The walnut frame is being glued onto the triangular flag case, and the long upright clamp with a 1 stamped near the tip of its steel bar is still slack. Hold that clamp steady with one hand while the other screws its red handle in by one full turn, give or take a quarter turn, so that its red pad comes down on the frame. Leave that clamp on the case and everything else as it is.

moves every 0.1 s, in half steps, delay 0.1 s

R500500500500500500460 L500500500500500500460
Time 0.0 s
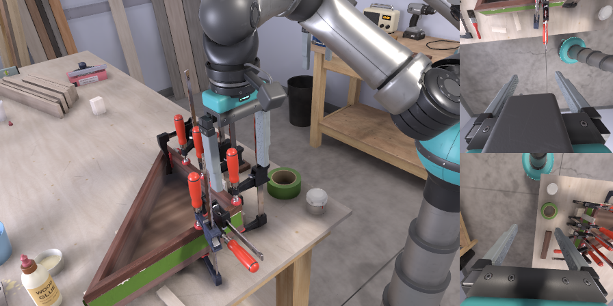C534 R555587488500600500420500439080e620538499 L498581360500600500580500560080e530528419

R496512492494506500460 L496498506500502500460
R490532482484516502460 L490496518500504500460
R482556470474526504466 L482494530502504502466
R476572462466532506500 L476490540502506502500
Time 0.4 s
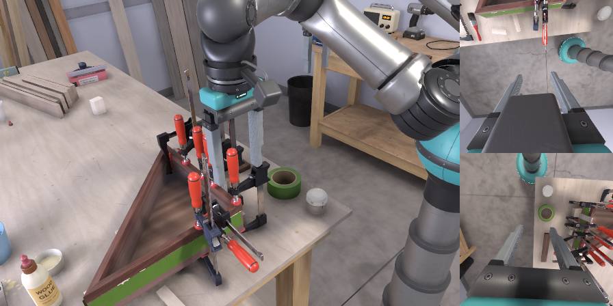C534 R553591485499600493416495446053e620540500 L497581363500600501581499559056e530528419

R472580456462536506500 L474490542502508502500
R469580454460538508500 L472492542502508502500
R467578454460538508500 L472492544504508504500
R468576456460538506500e514566520 L474492544504508504500
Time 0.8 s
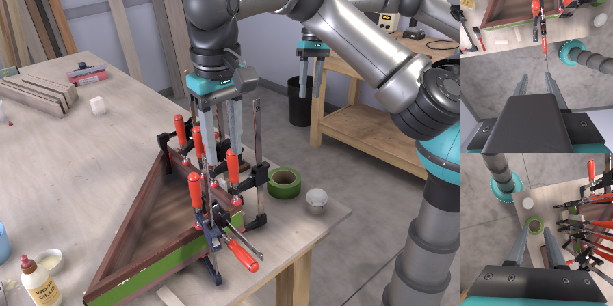C534 R546610474487592464405478478032e621557507 L491579373498600503585500553036e532529423

R468576456460538506500 L474496544502508502500
R466576456460538508500 L472500544502508502500
R464576458460538508500 L474504540502508502500
R464574458462538508500 L478506534502508504500
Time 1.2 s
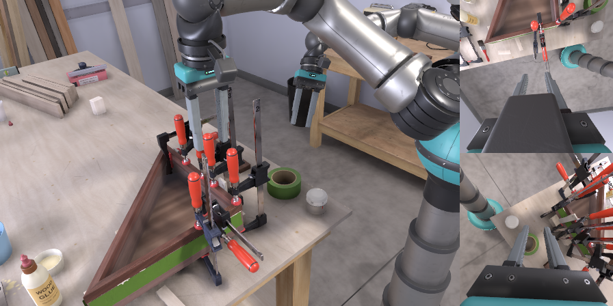C534 R539627465469577445405472513032e623573509 L485578382497600504588500548036e533531426

R464574458462538506500 L484510524
R464572458460538506500 L490514514502504502500
R462572460460540508500 L496512506
R460570460462540508500
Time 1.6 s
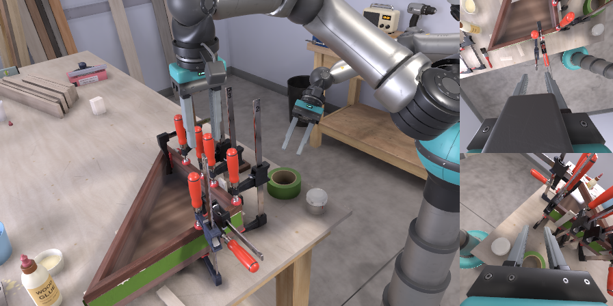C534 R531643456449558436415476547032e626593507 L483581386496600506589501545036e533532428

R458568460462538508500
R456566462460538508500 L500500500
R456562462464536506500
R458552466468532506500
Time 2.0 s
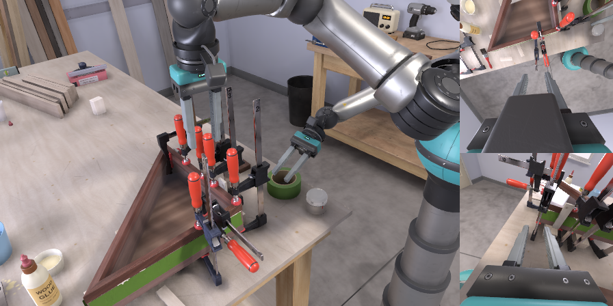C534 R522657448429537440433490573032e627614495 L483581386496600506589501545036e533532428

R462538472474526504500
R472526480482520502500
R482512488490512502500
R492504496
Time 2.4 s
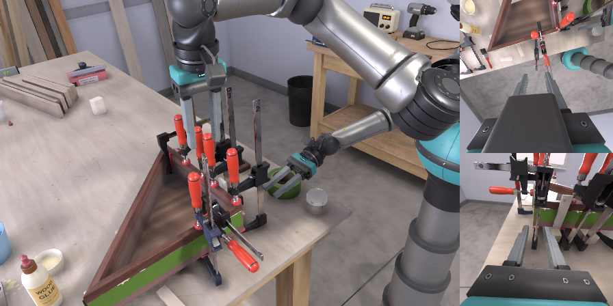C534 R515663443420526447445500583032e627625484 L483581386496600506589501545036e533532428

hold
hold
R498502498 L500506500
R482506490 L496534504
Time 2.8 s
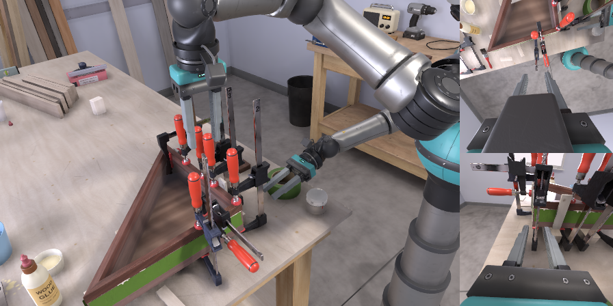C534 R515663443419526447445500583032e626626483 L483581386496600506589501545036e533532428

R466510478 L492564510502500500500e494522512
R456512472 L490580510502502500500
R460512474 L494576508
R476508484 L498548504
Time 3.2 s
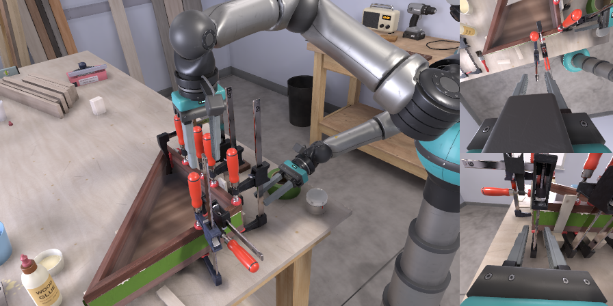C534 R507665438420526447445500583032e618627476 L481596388496600507590501545036e531538431

hold
R500500500
hold
R500500500500500500468 L500500500502500500464
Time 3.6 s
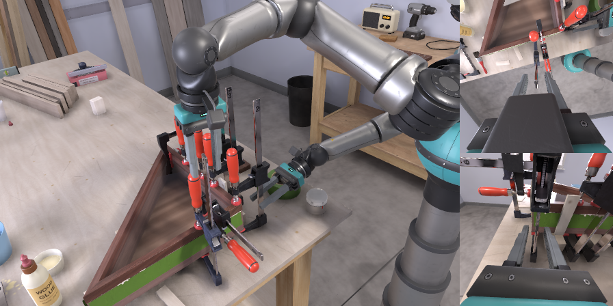C534 R506666437420526447445500583032e617627475 L481599388496600507590501545036e531539431

hold
L500500500500500500500
hold
L500500500
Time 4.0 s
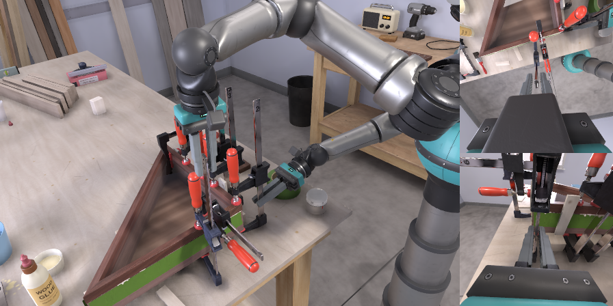C534 R506666437420526447445500583006e617627475 L481599388496600507590500545012e531539431

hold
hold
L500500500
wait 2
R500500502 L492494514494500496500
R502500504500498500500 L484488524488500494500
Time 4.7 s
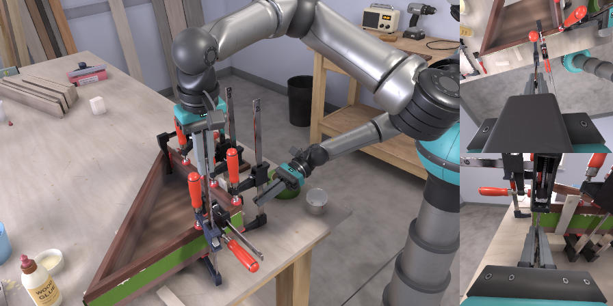C534 R506666437420526447445500583005e617627475 L481598388496600507589500545006e531540432

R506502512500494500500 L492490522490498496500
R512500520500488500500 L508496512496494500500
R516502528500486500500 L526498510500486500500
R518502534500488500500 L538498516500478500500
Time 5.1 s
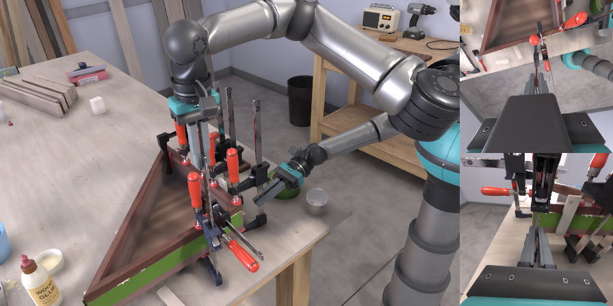C534 R506666438422526443441500580006e616626475 L481597391499600501588500547006e533541435

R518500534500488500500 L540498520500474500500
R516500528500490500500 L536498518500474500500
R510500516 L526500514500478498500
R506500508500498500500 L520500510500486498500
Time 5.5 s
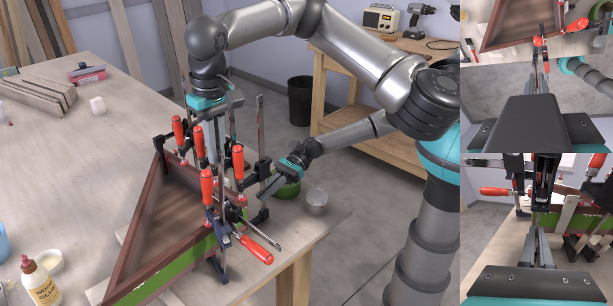C534 R509665443427526437435500576005e615624476 L488597395498600501578501563009e538543440

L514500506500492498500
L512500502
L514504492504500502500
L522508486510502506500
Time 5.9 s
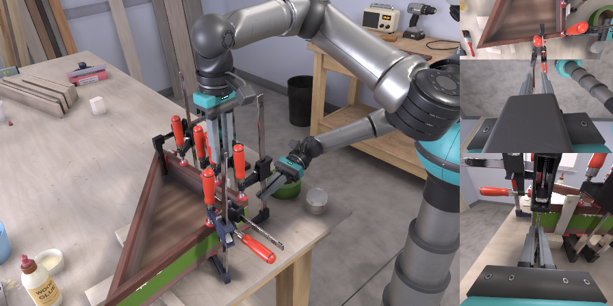C534 R509666443427526437434500575005e615624477 L489597395498600501575501567011e540543441

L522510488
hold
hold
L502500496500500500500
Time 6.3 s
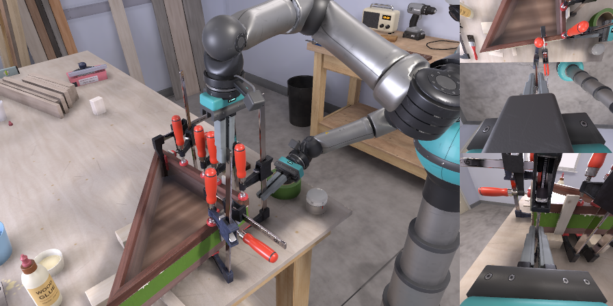C534 R509666443427525436434500575005e615624476 L491597395493600504575503566006e540542441

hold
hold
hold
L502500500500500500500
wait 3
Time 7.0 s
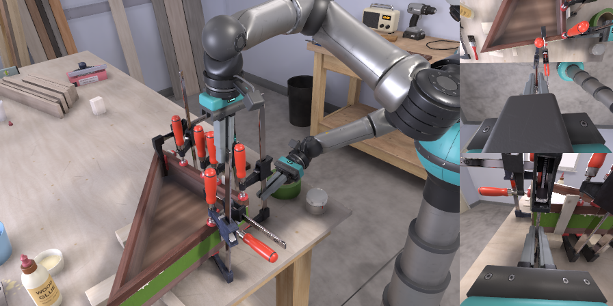C534 R509666443427525436434500575005e615624476 L490597395492600504576503565006e541542441

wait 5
L502500500500500500528
hold
hold
hold
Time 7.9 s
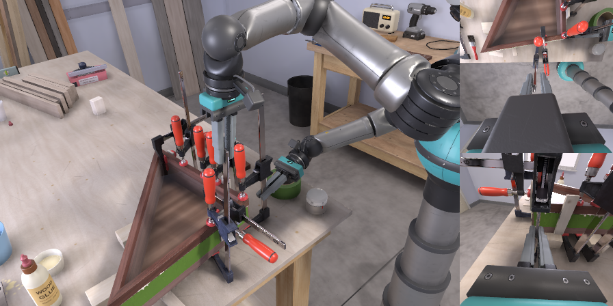C534 R509665443427526437434500575005e615624477 L490597395492600504575503566024e540542441

hold
hold
L502502496500504498500
L506506486502514494500
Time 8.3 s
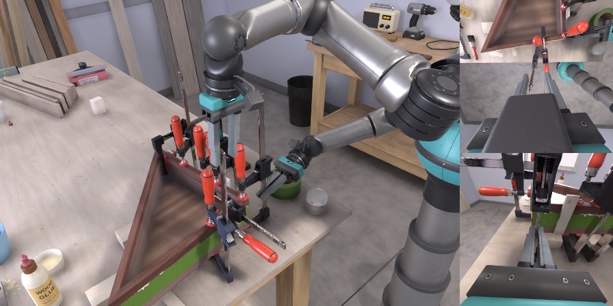C534 R509665443427526437434500575005e615624477 L490597395492600504576503565034e540542441

L504510478502522494500
L496506478500526498500
L494502486498522502500
L496500496500512502500
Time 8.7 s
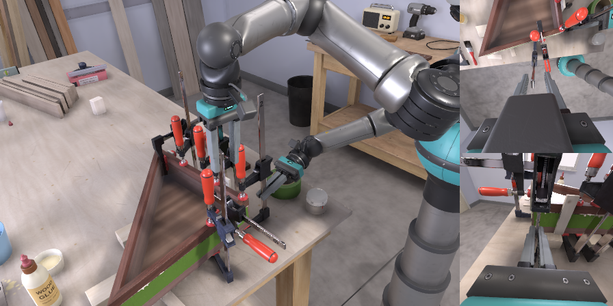C534 R509665443427526437434500575005e615624477 L490599391496600506584500554034e537541438

L500500500500504500500
hold
hold
hold
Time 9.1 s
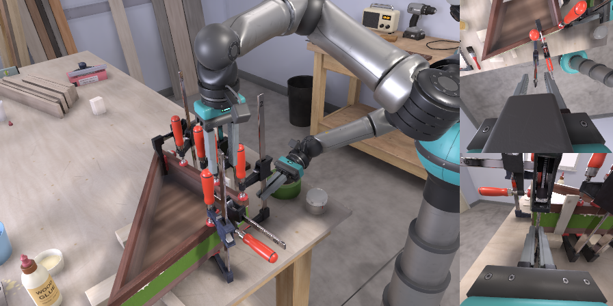C534 R509665443427526437434500575005e615624477 L490599390496600506587501550034e537540437

L498502502500504500466
L494502504500508502500
L494502502500508502500
L498500502
hold
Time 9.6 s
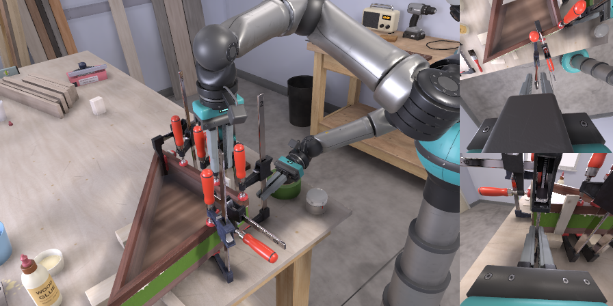C534 R509665443427526437434500575005e615624477 L489599391495600506589501546008e536540437

hold
hold
L500498502498500500500
L498496506496500498500
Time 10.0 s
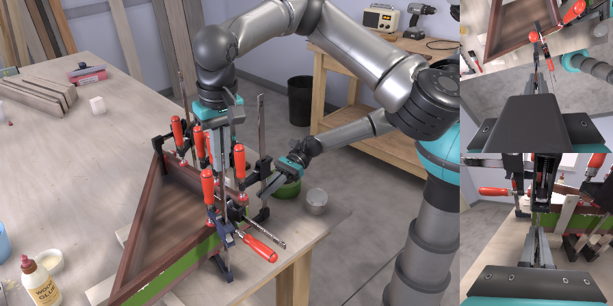C534 R509665443427526437434500575005e615624477 L489599391496600506589501545006e536540437

L496496508494500498500
L496494508
L496494508494500498500
L496494508
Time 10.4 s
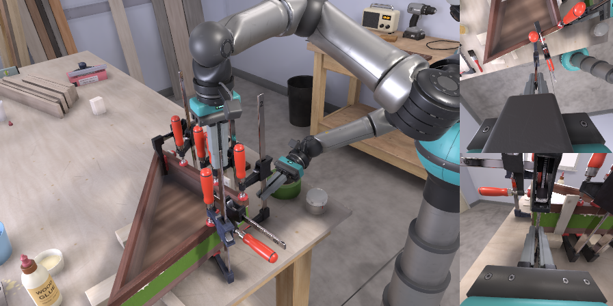C534 R509665443427526437434500575005e615624477 L488598393498600503589501545006e537542438

L500496508496496500500
L506496508498490500500
L508498508498484500500
L510498506500484500500
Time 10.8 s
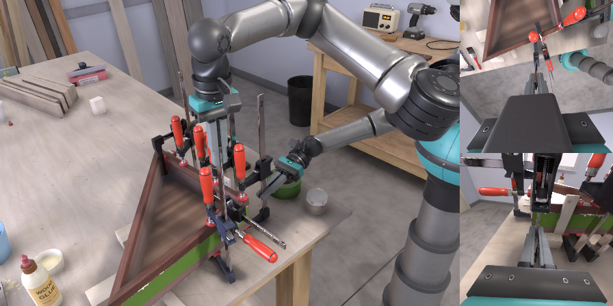C534 R509665443427526437434500575005e615624477 L488598394498600501586501551006e538543440

L510498506500484502500
L510498508500484502500
L510498508500484500500
L510498508500484500500
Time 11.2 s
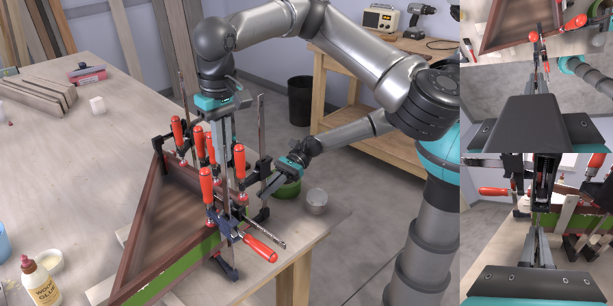C534 R509665443427526437434500575005e615624477 L490598396498600501579501561006e540544442

L506498506500490500500
hold
hold
L502498500
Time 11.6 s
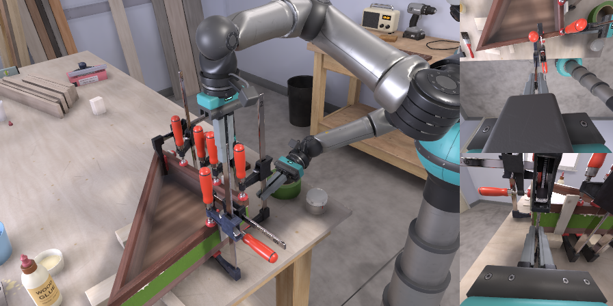C534 R509665443427526437434500575005e615624477 L491598396498600500576501565006e540544443

hold
L506500496502500502500
L510502492504500504500
L510504490504500504500
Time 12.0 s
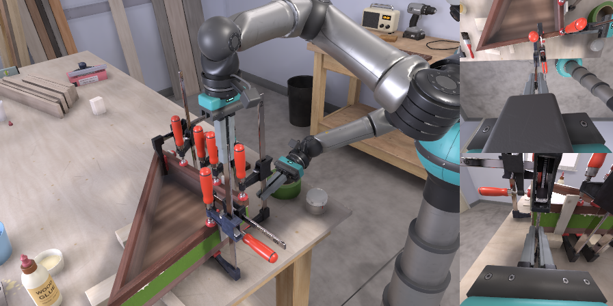C534 R509665443427526437434500575005e615624477 L492598395496600502576501565006e540544442

L510502492504500504500
L506500494
hold
L502498500500500500500
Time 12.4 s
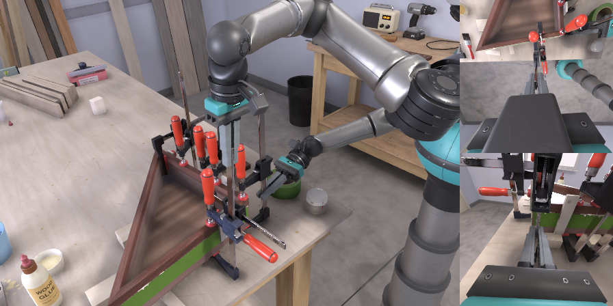C534 R509665443427526437434500575005e615624477 L493599394495600504576501565006e540543442

hold
R502500502500500500535 L502500500500500500540
hold
hold
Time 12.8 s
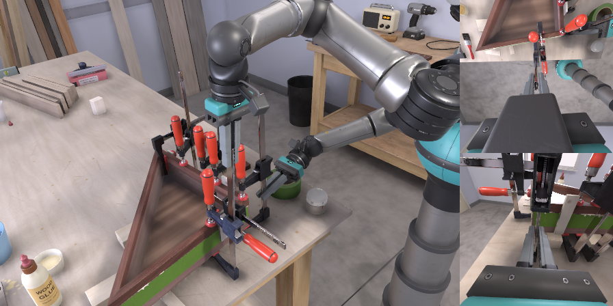C534 R509665444427526437434500575017e615624477 L493599394494600504576501565017e540543442

hold
hold
hold
R502500500
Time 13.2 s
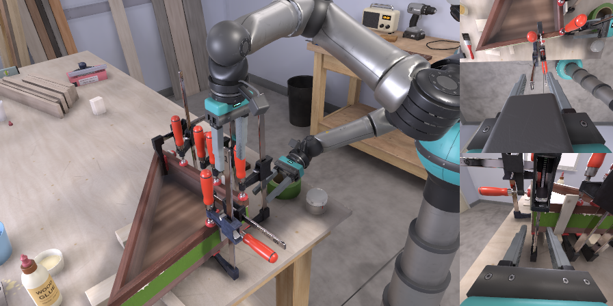C534 R509665444427526437434500575040e615624477 L493599394495600504576501565046e540543442

R520492508 L496500504500506500500
R546482517500500502500 L490502510500514500500
R570466509500500504500 L486502518498520502500
R582450487498500506500 L482504522498524502500
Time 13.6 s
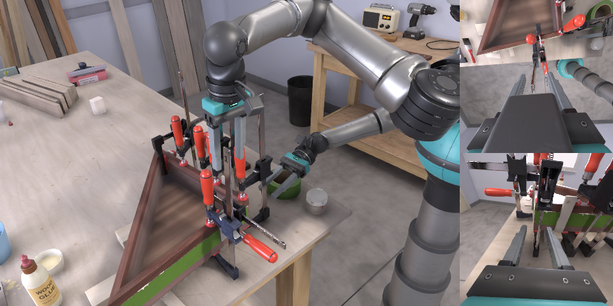C534 R516663446427526437435499576040e621625481 L492599396495600505580501559046e540543442

R576432459498500506500 L480504524498526502500
R557418437 L478506522498528502500e504496500
R527408424498500506500 L478506524498530502500
R501404420498500506500 L478508524498530500500
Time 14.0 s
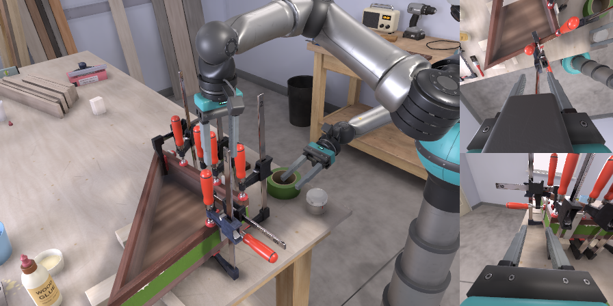C534 R530646434425522438435497576040e636617496 L487601401494600504592504539046e541543442

R475404420498498506500 L478510524498528502500
R455410426498498506500 L478512522500528502500
R439422431 L480512522500530502500
R427430433500500504500 L480514520498530502500
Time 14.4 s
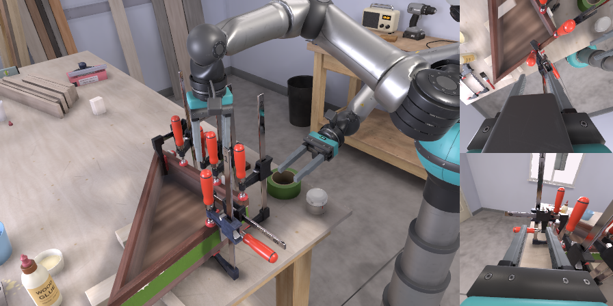C534 R522627418425519437435495576040e613594500 L483603406494600505598505519046e541544443

R421444439500500504500 L482518520498526500500
R423462445500502504500 L486518514498524500500
R435478455500502504500 L492516508500520502500
R454490465500500504500 L498514504500514502500
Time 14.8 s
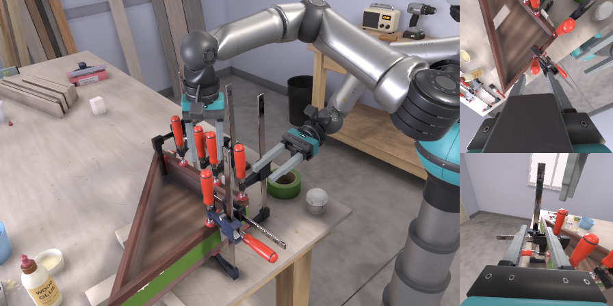C534 R506618406424517437436493576040e597587489 L480607409495600504600505500046e540546443

R474500480 L500508504500508500500
R490502494
R498500500 L500500500
hold
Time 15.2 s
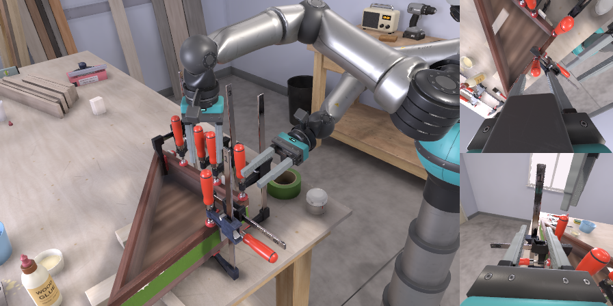C534 R502618404424516437435493576040e595589485 L480608410495600505600505497046e540547443

hold
R494496494 L498512500
R484488484498502500500 L494532500
R472486472498502502500 L492556500500500498500
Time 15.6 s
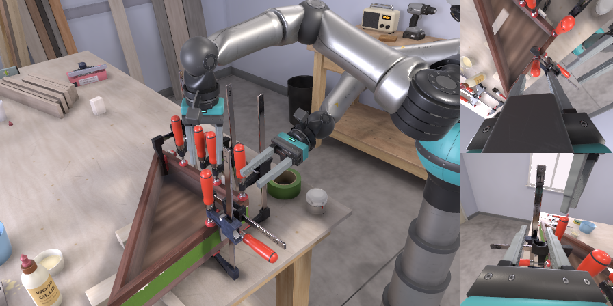C534 R501617402424516437436493576040e594588484 L479611410495600505600505497046e539548443

R460490466498502502500 L492570502502500498500
R454496463498502502500 L494568502502502498500
R454500461498502502500 L498552502
R460502466498502502500 L500530502
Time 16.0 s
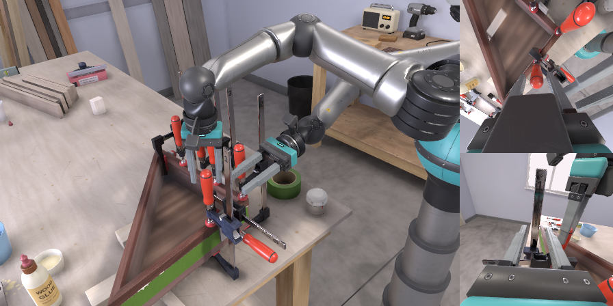C534 R492616394423514438437493577040e588591473 L478624410496600505600504496046e536555443

R470504476e494534458
R482504488
hold
hold
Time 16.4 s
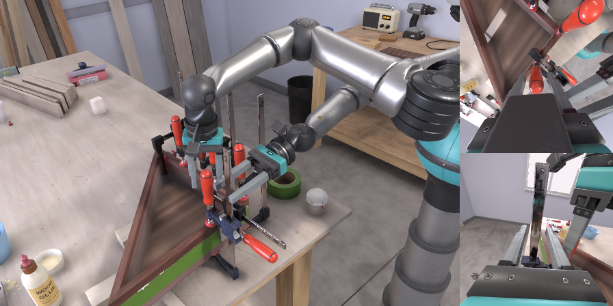C534 R487616391423513438437494577040e587596467 L478626410496600506600504496046e536556443

R502500500500500500471 L500500500500500498474
hold
L500500500500500500500
L500500500
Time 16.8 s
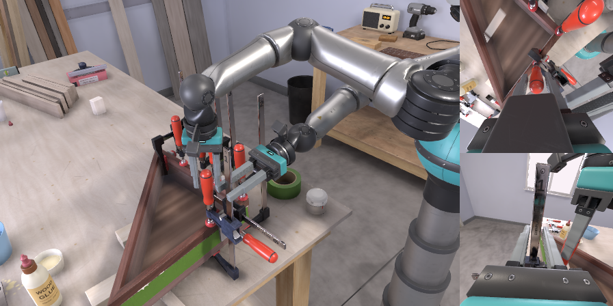C534 R487616390423513438437494577019e587596467 L478626410497600506600503496028e536556443

R498500502
hold
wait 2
R494496506496502498500 L498500504496500498500
R492494512492502496500 L494500506494500496490
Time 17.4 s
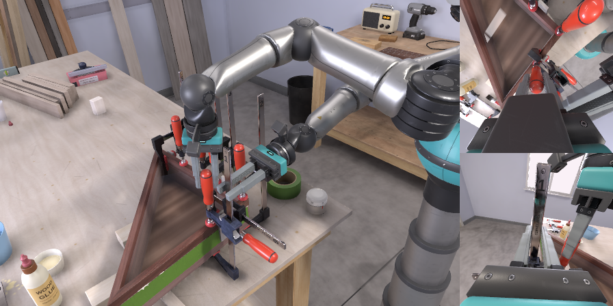C534 R487616391423513438437494577019e587596467 L478626410497600505600503496028e536556443

R490492514492500494500 L494500508492500494500
R490492514492500494500 L494500506492502494500
L496498504496522498500
L500498500498546500500
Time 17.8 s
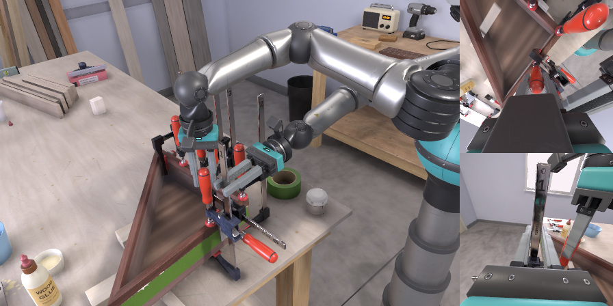C534 R486615393423513437437501578019e587596467 L477626412501600500600499494027e535558443

L500498500500576500500
L500498498500598500500e502480496
L500498500500610500500
L500498500500612500500
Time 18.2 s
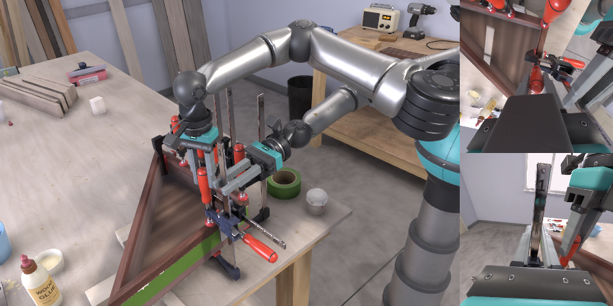C534 R485615393423513437437500578019e587596467 L477626412501600500579499439027e535555443

L500498500500612500500
L500498500500612500500
L498498500500612500500
L498498502500612500500
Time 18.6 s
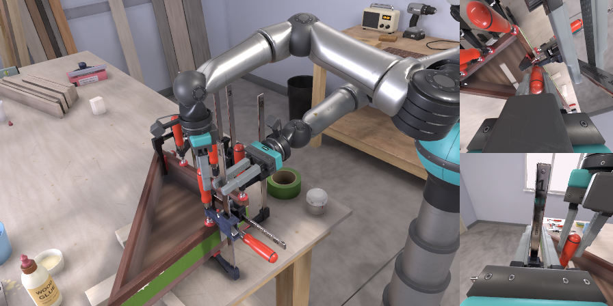C534 R485615393423513438437500578019e587596467 L477626412501600499508499400027e535552442

L498498502500612500500e498476490
L500498502502612500500
L500498502502612500500
L500498502500612498500
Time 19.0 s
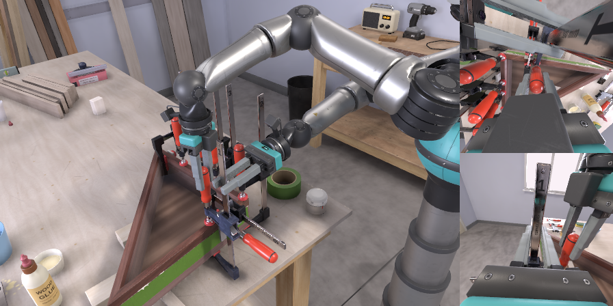C534 R485615393423513438438500578019e587596467 L477626412501600499433500426027e535547440

L500500504500612498500
L500500504500608498500
L502500504502586498500
L502500504502558498500
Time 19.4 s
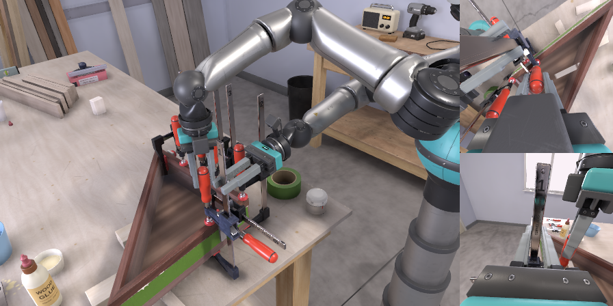C534 R485615394422513438438500578019e587596467 L477626411500600499400500496027e535543438

L502500504502530498500
hold
hold
L502500504500496498513
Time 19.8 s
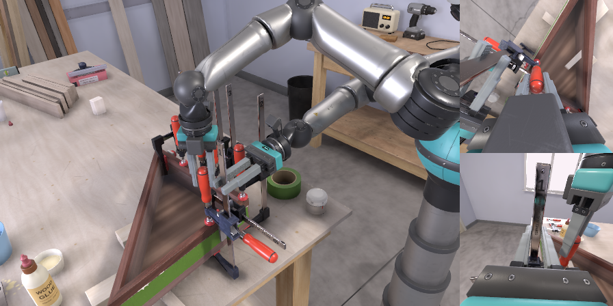C534 R485615393422513438438500578019e587596467 L477626411500600499401500515027e534542437

L504500504500490498500
L502500502500474498500
L502500500502454498500
L500500498500426500500
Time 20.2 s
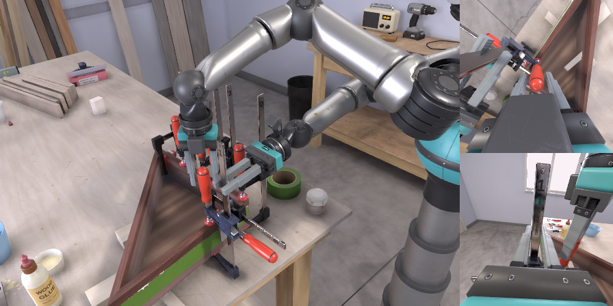C534 R485615393423513438437500578019e587596467 L477626412501600499400501501040e534544438

L500500500500402500500
L500500500500390500500
L500500500500388500500
L502500500500388502500
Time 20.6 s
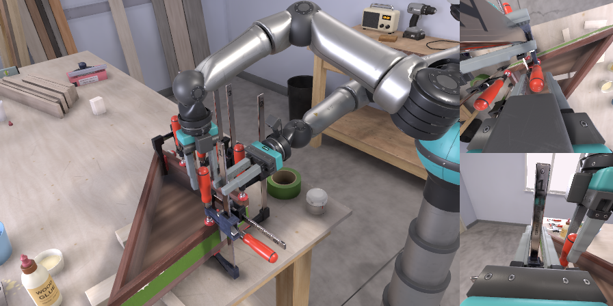C534 R485615393423513438437500578019e587596467 L477626412501600499424501435040e535548440

L502500500500388502500
L500500500500388500500
L500500498500390500500e498512502
L500500498500388500500
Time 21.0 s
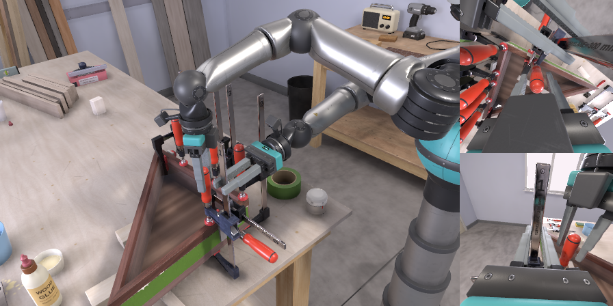C534 R485615393423513438437500578019e587596467 L477626412501600500495500400040e535552442

L500500500500388502500
L500500502500388502500
L500500500500388500500
L502500500500388500500
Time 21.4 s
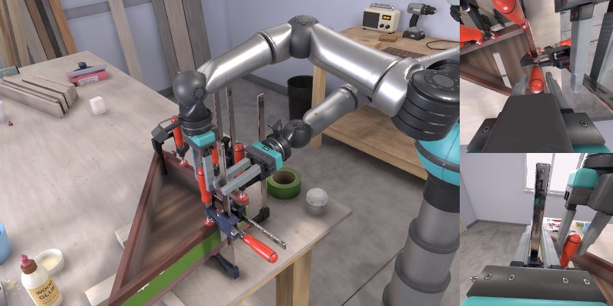C534 R485615393423513438437500578019e587596467 L477626412501600500570499429040e535555443

L500500498500394500500
L500500500500418500500
L500500500500446500500
L500500500500474500500
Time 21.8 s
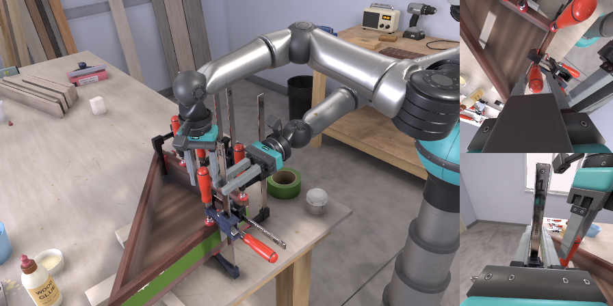C534 R485615393423513438437500578019e587596467 L477626412501600500599499489040e535558443

L502500500500492500500
hold
hold
L500500500500504500479
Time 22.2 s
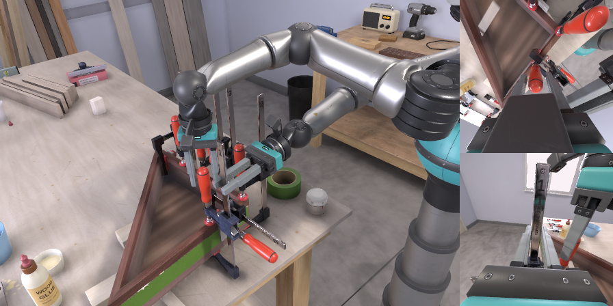C534 R485615393423513438437500578019e587596467 L477626412501600500600499496040e535558444

L500500500500510500500
L500500500500524500500
L502500500500544500500
L502500500500574498500e500484496
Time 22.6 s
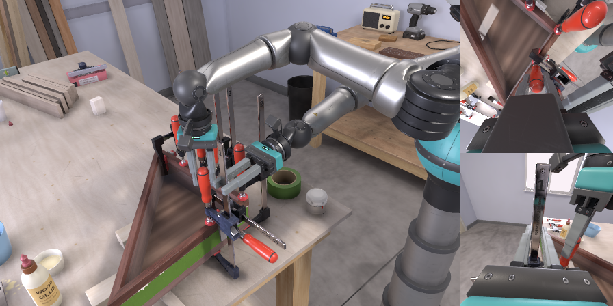C534 R485615393423513438437500578019e587596467 L477626412501600500599499483028e535558444

L502500500500598498500
L500500500500610498500
R500500500498500500500 L500500500500612498500
L500500500500612498500
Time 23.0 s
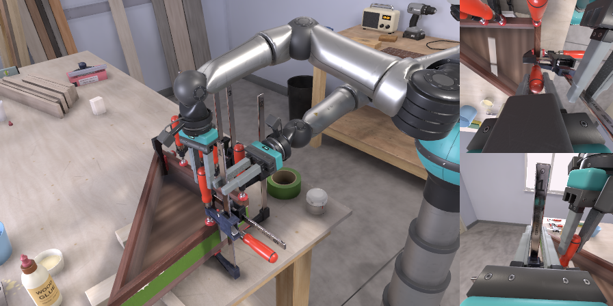C534 R485614393423513438437500578019e587596467 L477626412500600500563499423028e535554443

L502500500500612498500
L502500500500612498500
L502500500498612498500
L500500500498612498500e498478490
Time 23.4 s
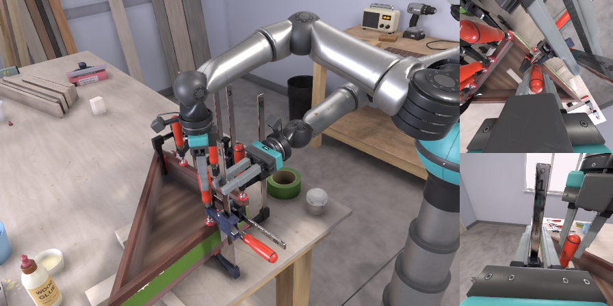C534 R485614393422512438438500578019e587596467 L477626412500600500487500401028e535551441

L500500500498612498500
L500500502498614498500
L500500502498614498500
L500500502500614500500
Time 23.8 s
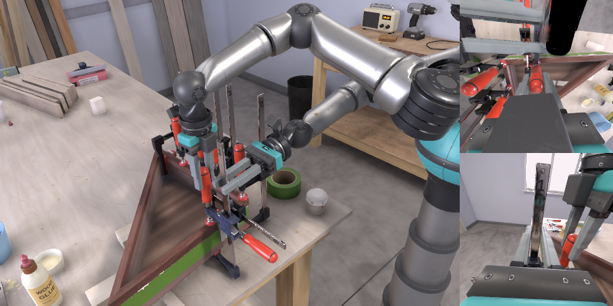C534 R485614393422512438438500578019e588596467 L477626412501600500418501442027e535546439

L500500502500608500490
L500500502500584500500
L502500502500556500500
L502500502500530500500
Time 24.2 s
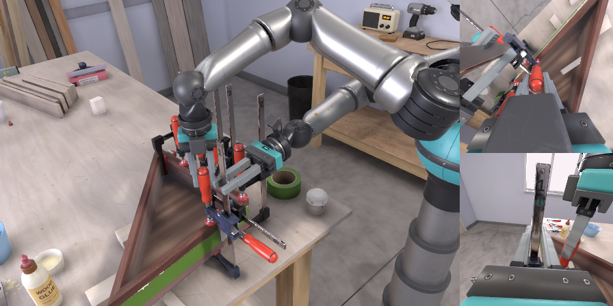C534 R485614393422512438438500578019e588596467 L477626412501600499400501501027e534544438

hold
hold
L500500500500500500500
hold
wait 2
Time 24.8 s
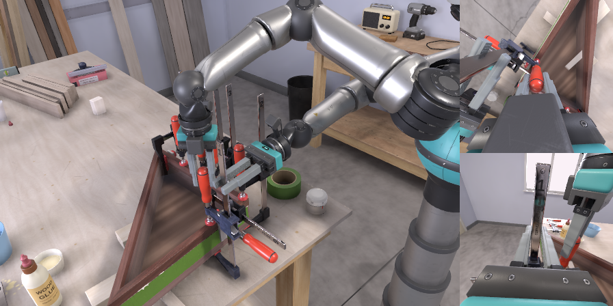C534 R485614393423512438438500578019e587596467 L477626412501600499401501513027e534543437

R500502500498500498521 L500500500500500500518
hold
R502502500 L502498502500502500500
R502500500500500500500
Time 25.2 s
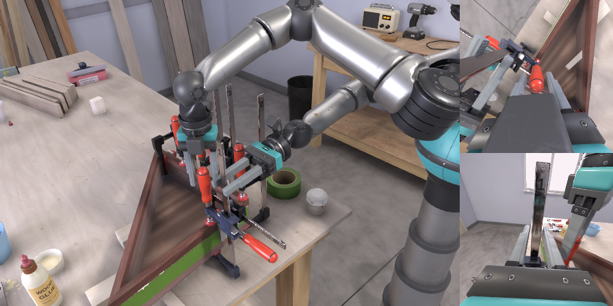C534 R485615393423512438438502578037e588597467 L477626412501600499401501514045e535543437

hold
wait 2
R500498502
R502498504 L500496500
R512498510 L500478500
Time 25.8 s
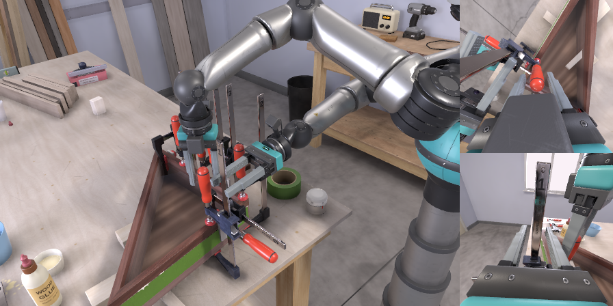C534 R486614393423512438438501578040e588596467 L477625412501600499401501514045e535543437

R524496518 L498456500
R536494530 L500432500
R544494538 L500416500
R550492541 L500408500
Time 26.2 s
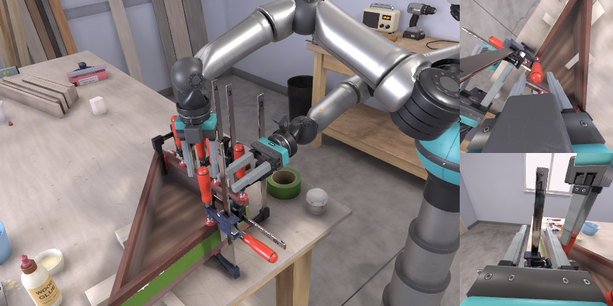C534 R492614398422512438438501578040e591593477 L477614412501600499401501514045e537537436

R550492539 L500408500
R540494532 L500424500
R528496522 L498446500
R516498512 L498472500
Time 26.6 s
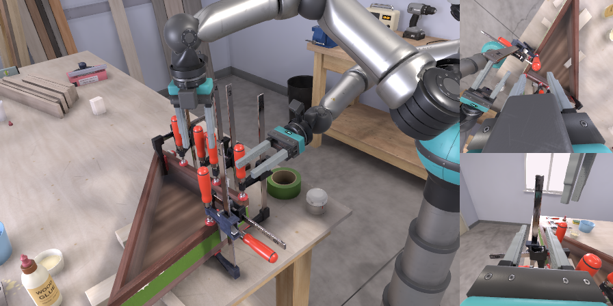C534 R500612405422512438438501578040e596591486 L477598412501600499401501514045e540532434

hold
hold
hold
L500500500
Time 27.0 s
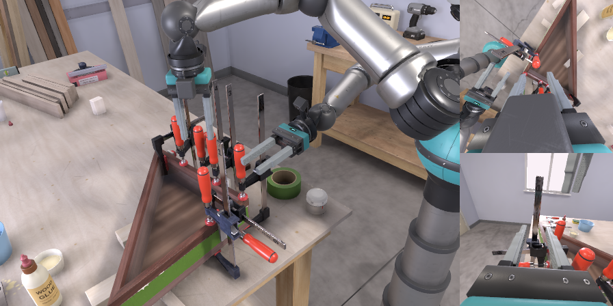C534 R503612407423512438438501578040e598590488 L477594412501600499401501514045e540530433

hold
hold
hold
hold
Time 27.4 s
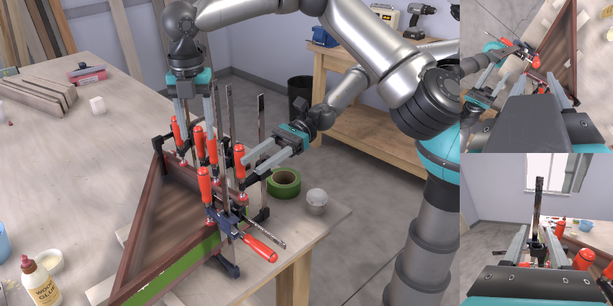C534 R502612407423512438438501578040e598590488 L477594412501600499401501514045e540530433

hold
hold
hold
hold
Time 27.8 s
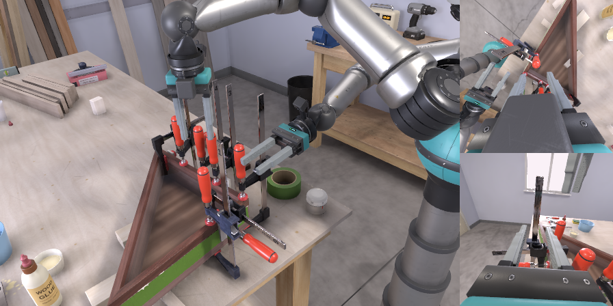C534 R502612407423512438438501578040e598590488 L477594412501600499401501514045e540530433

done
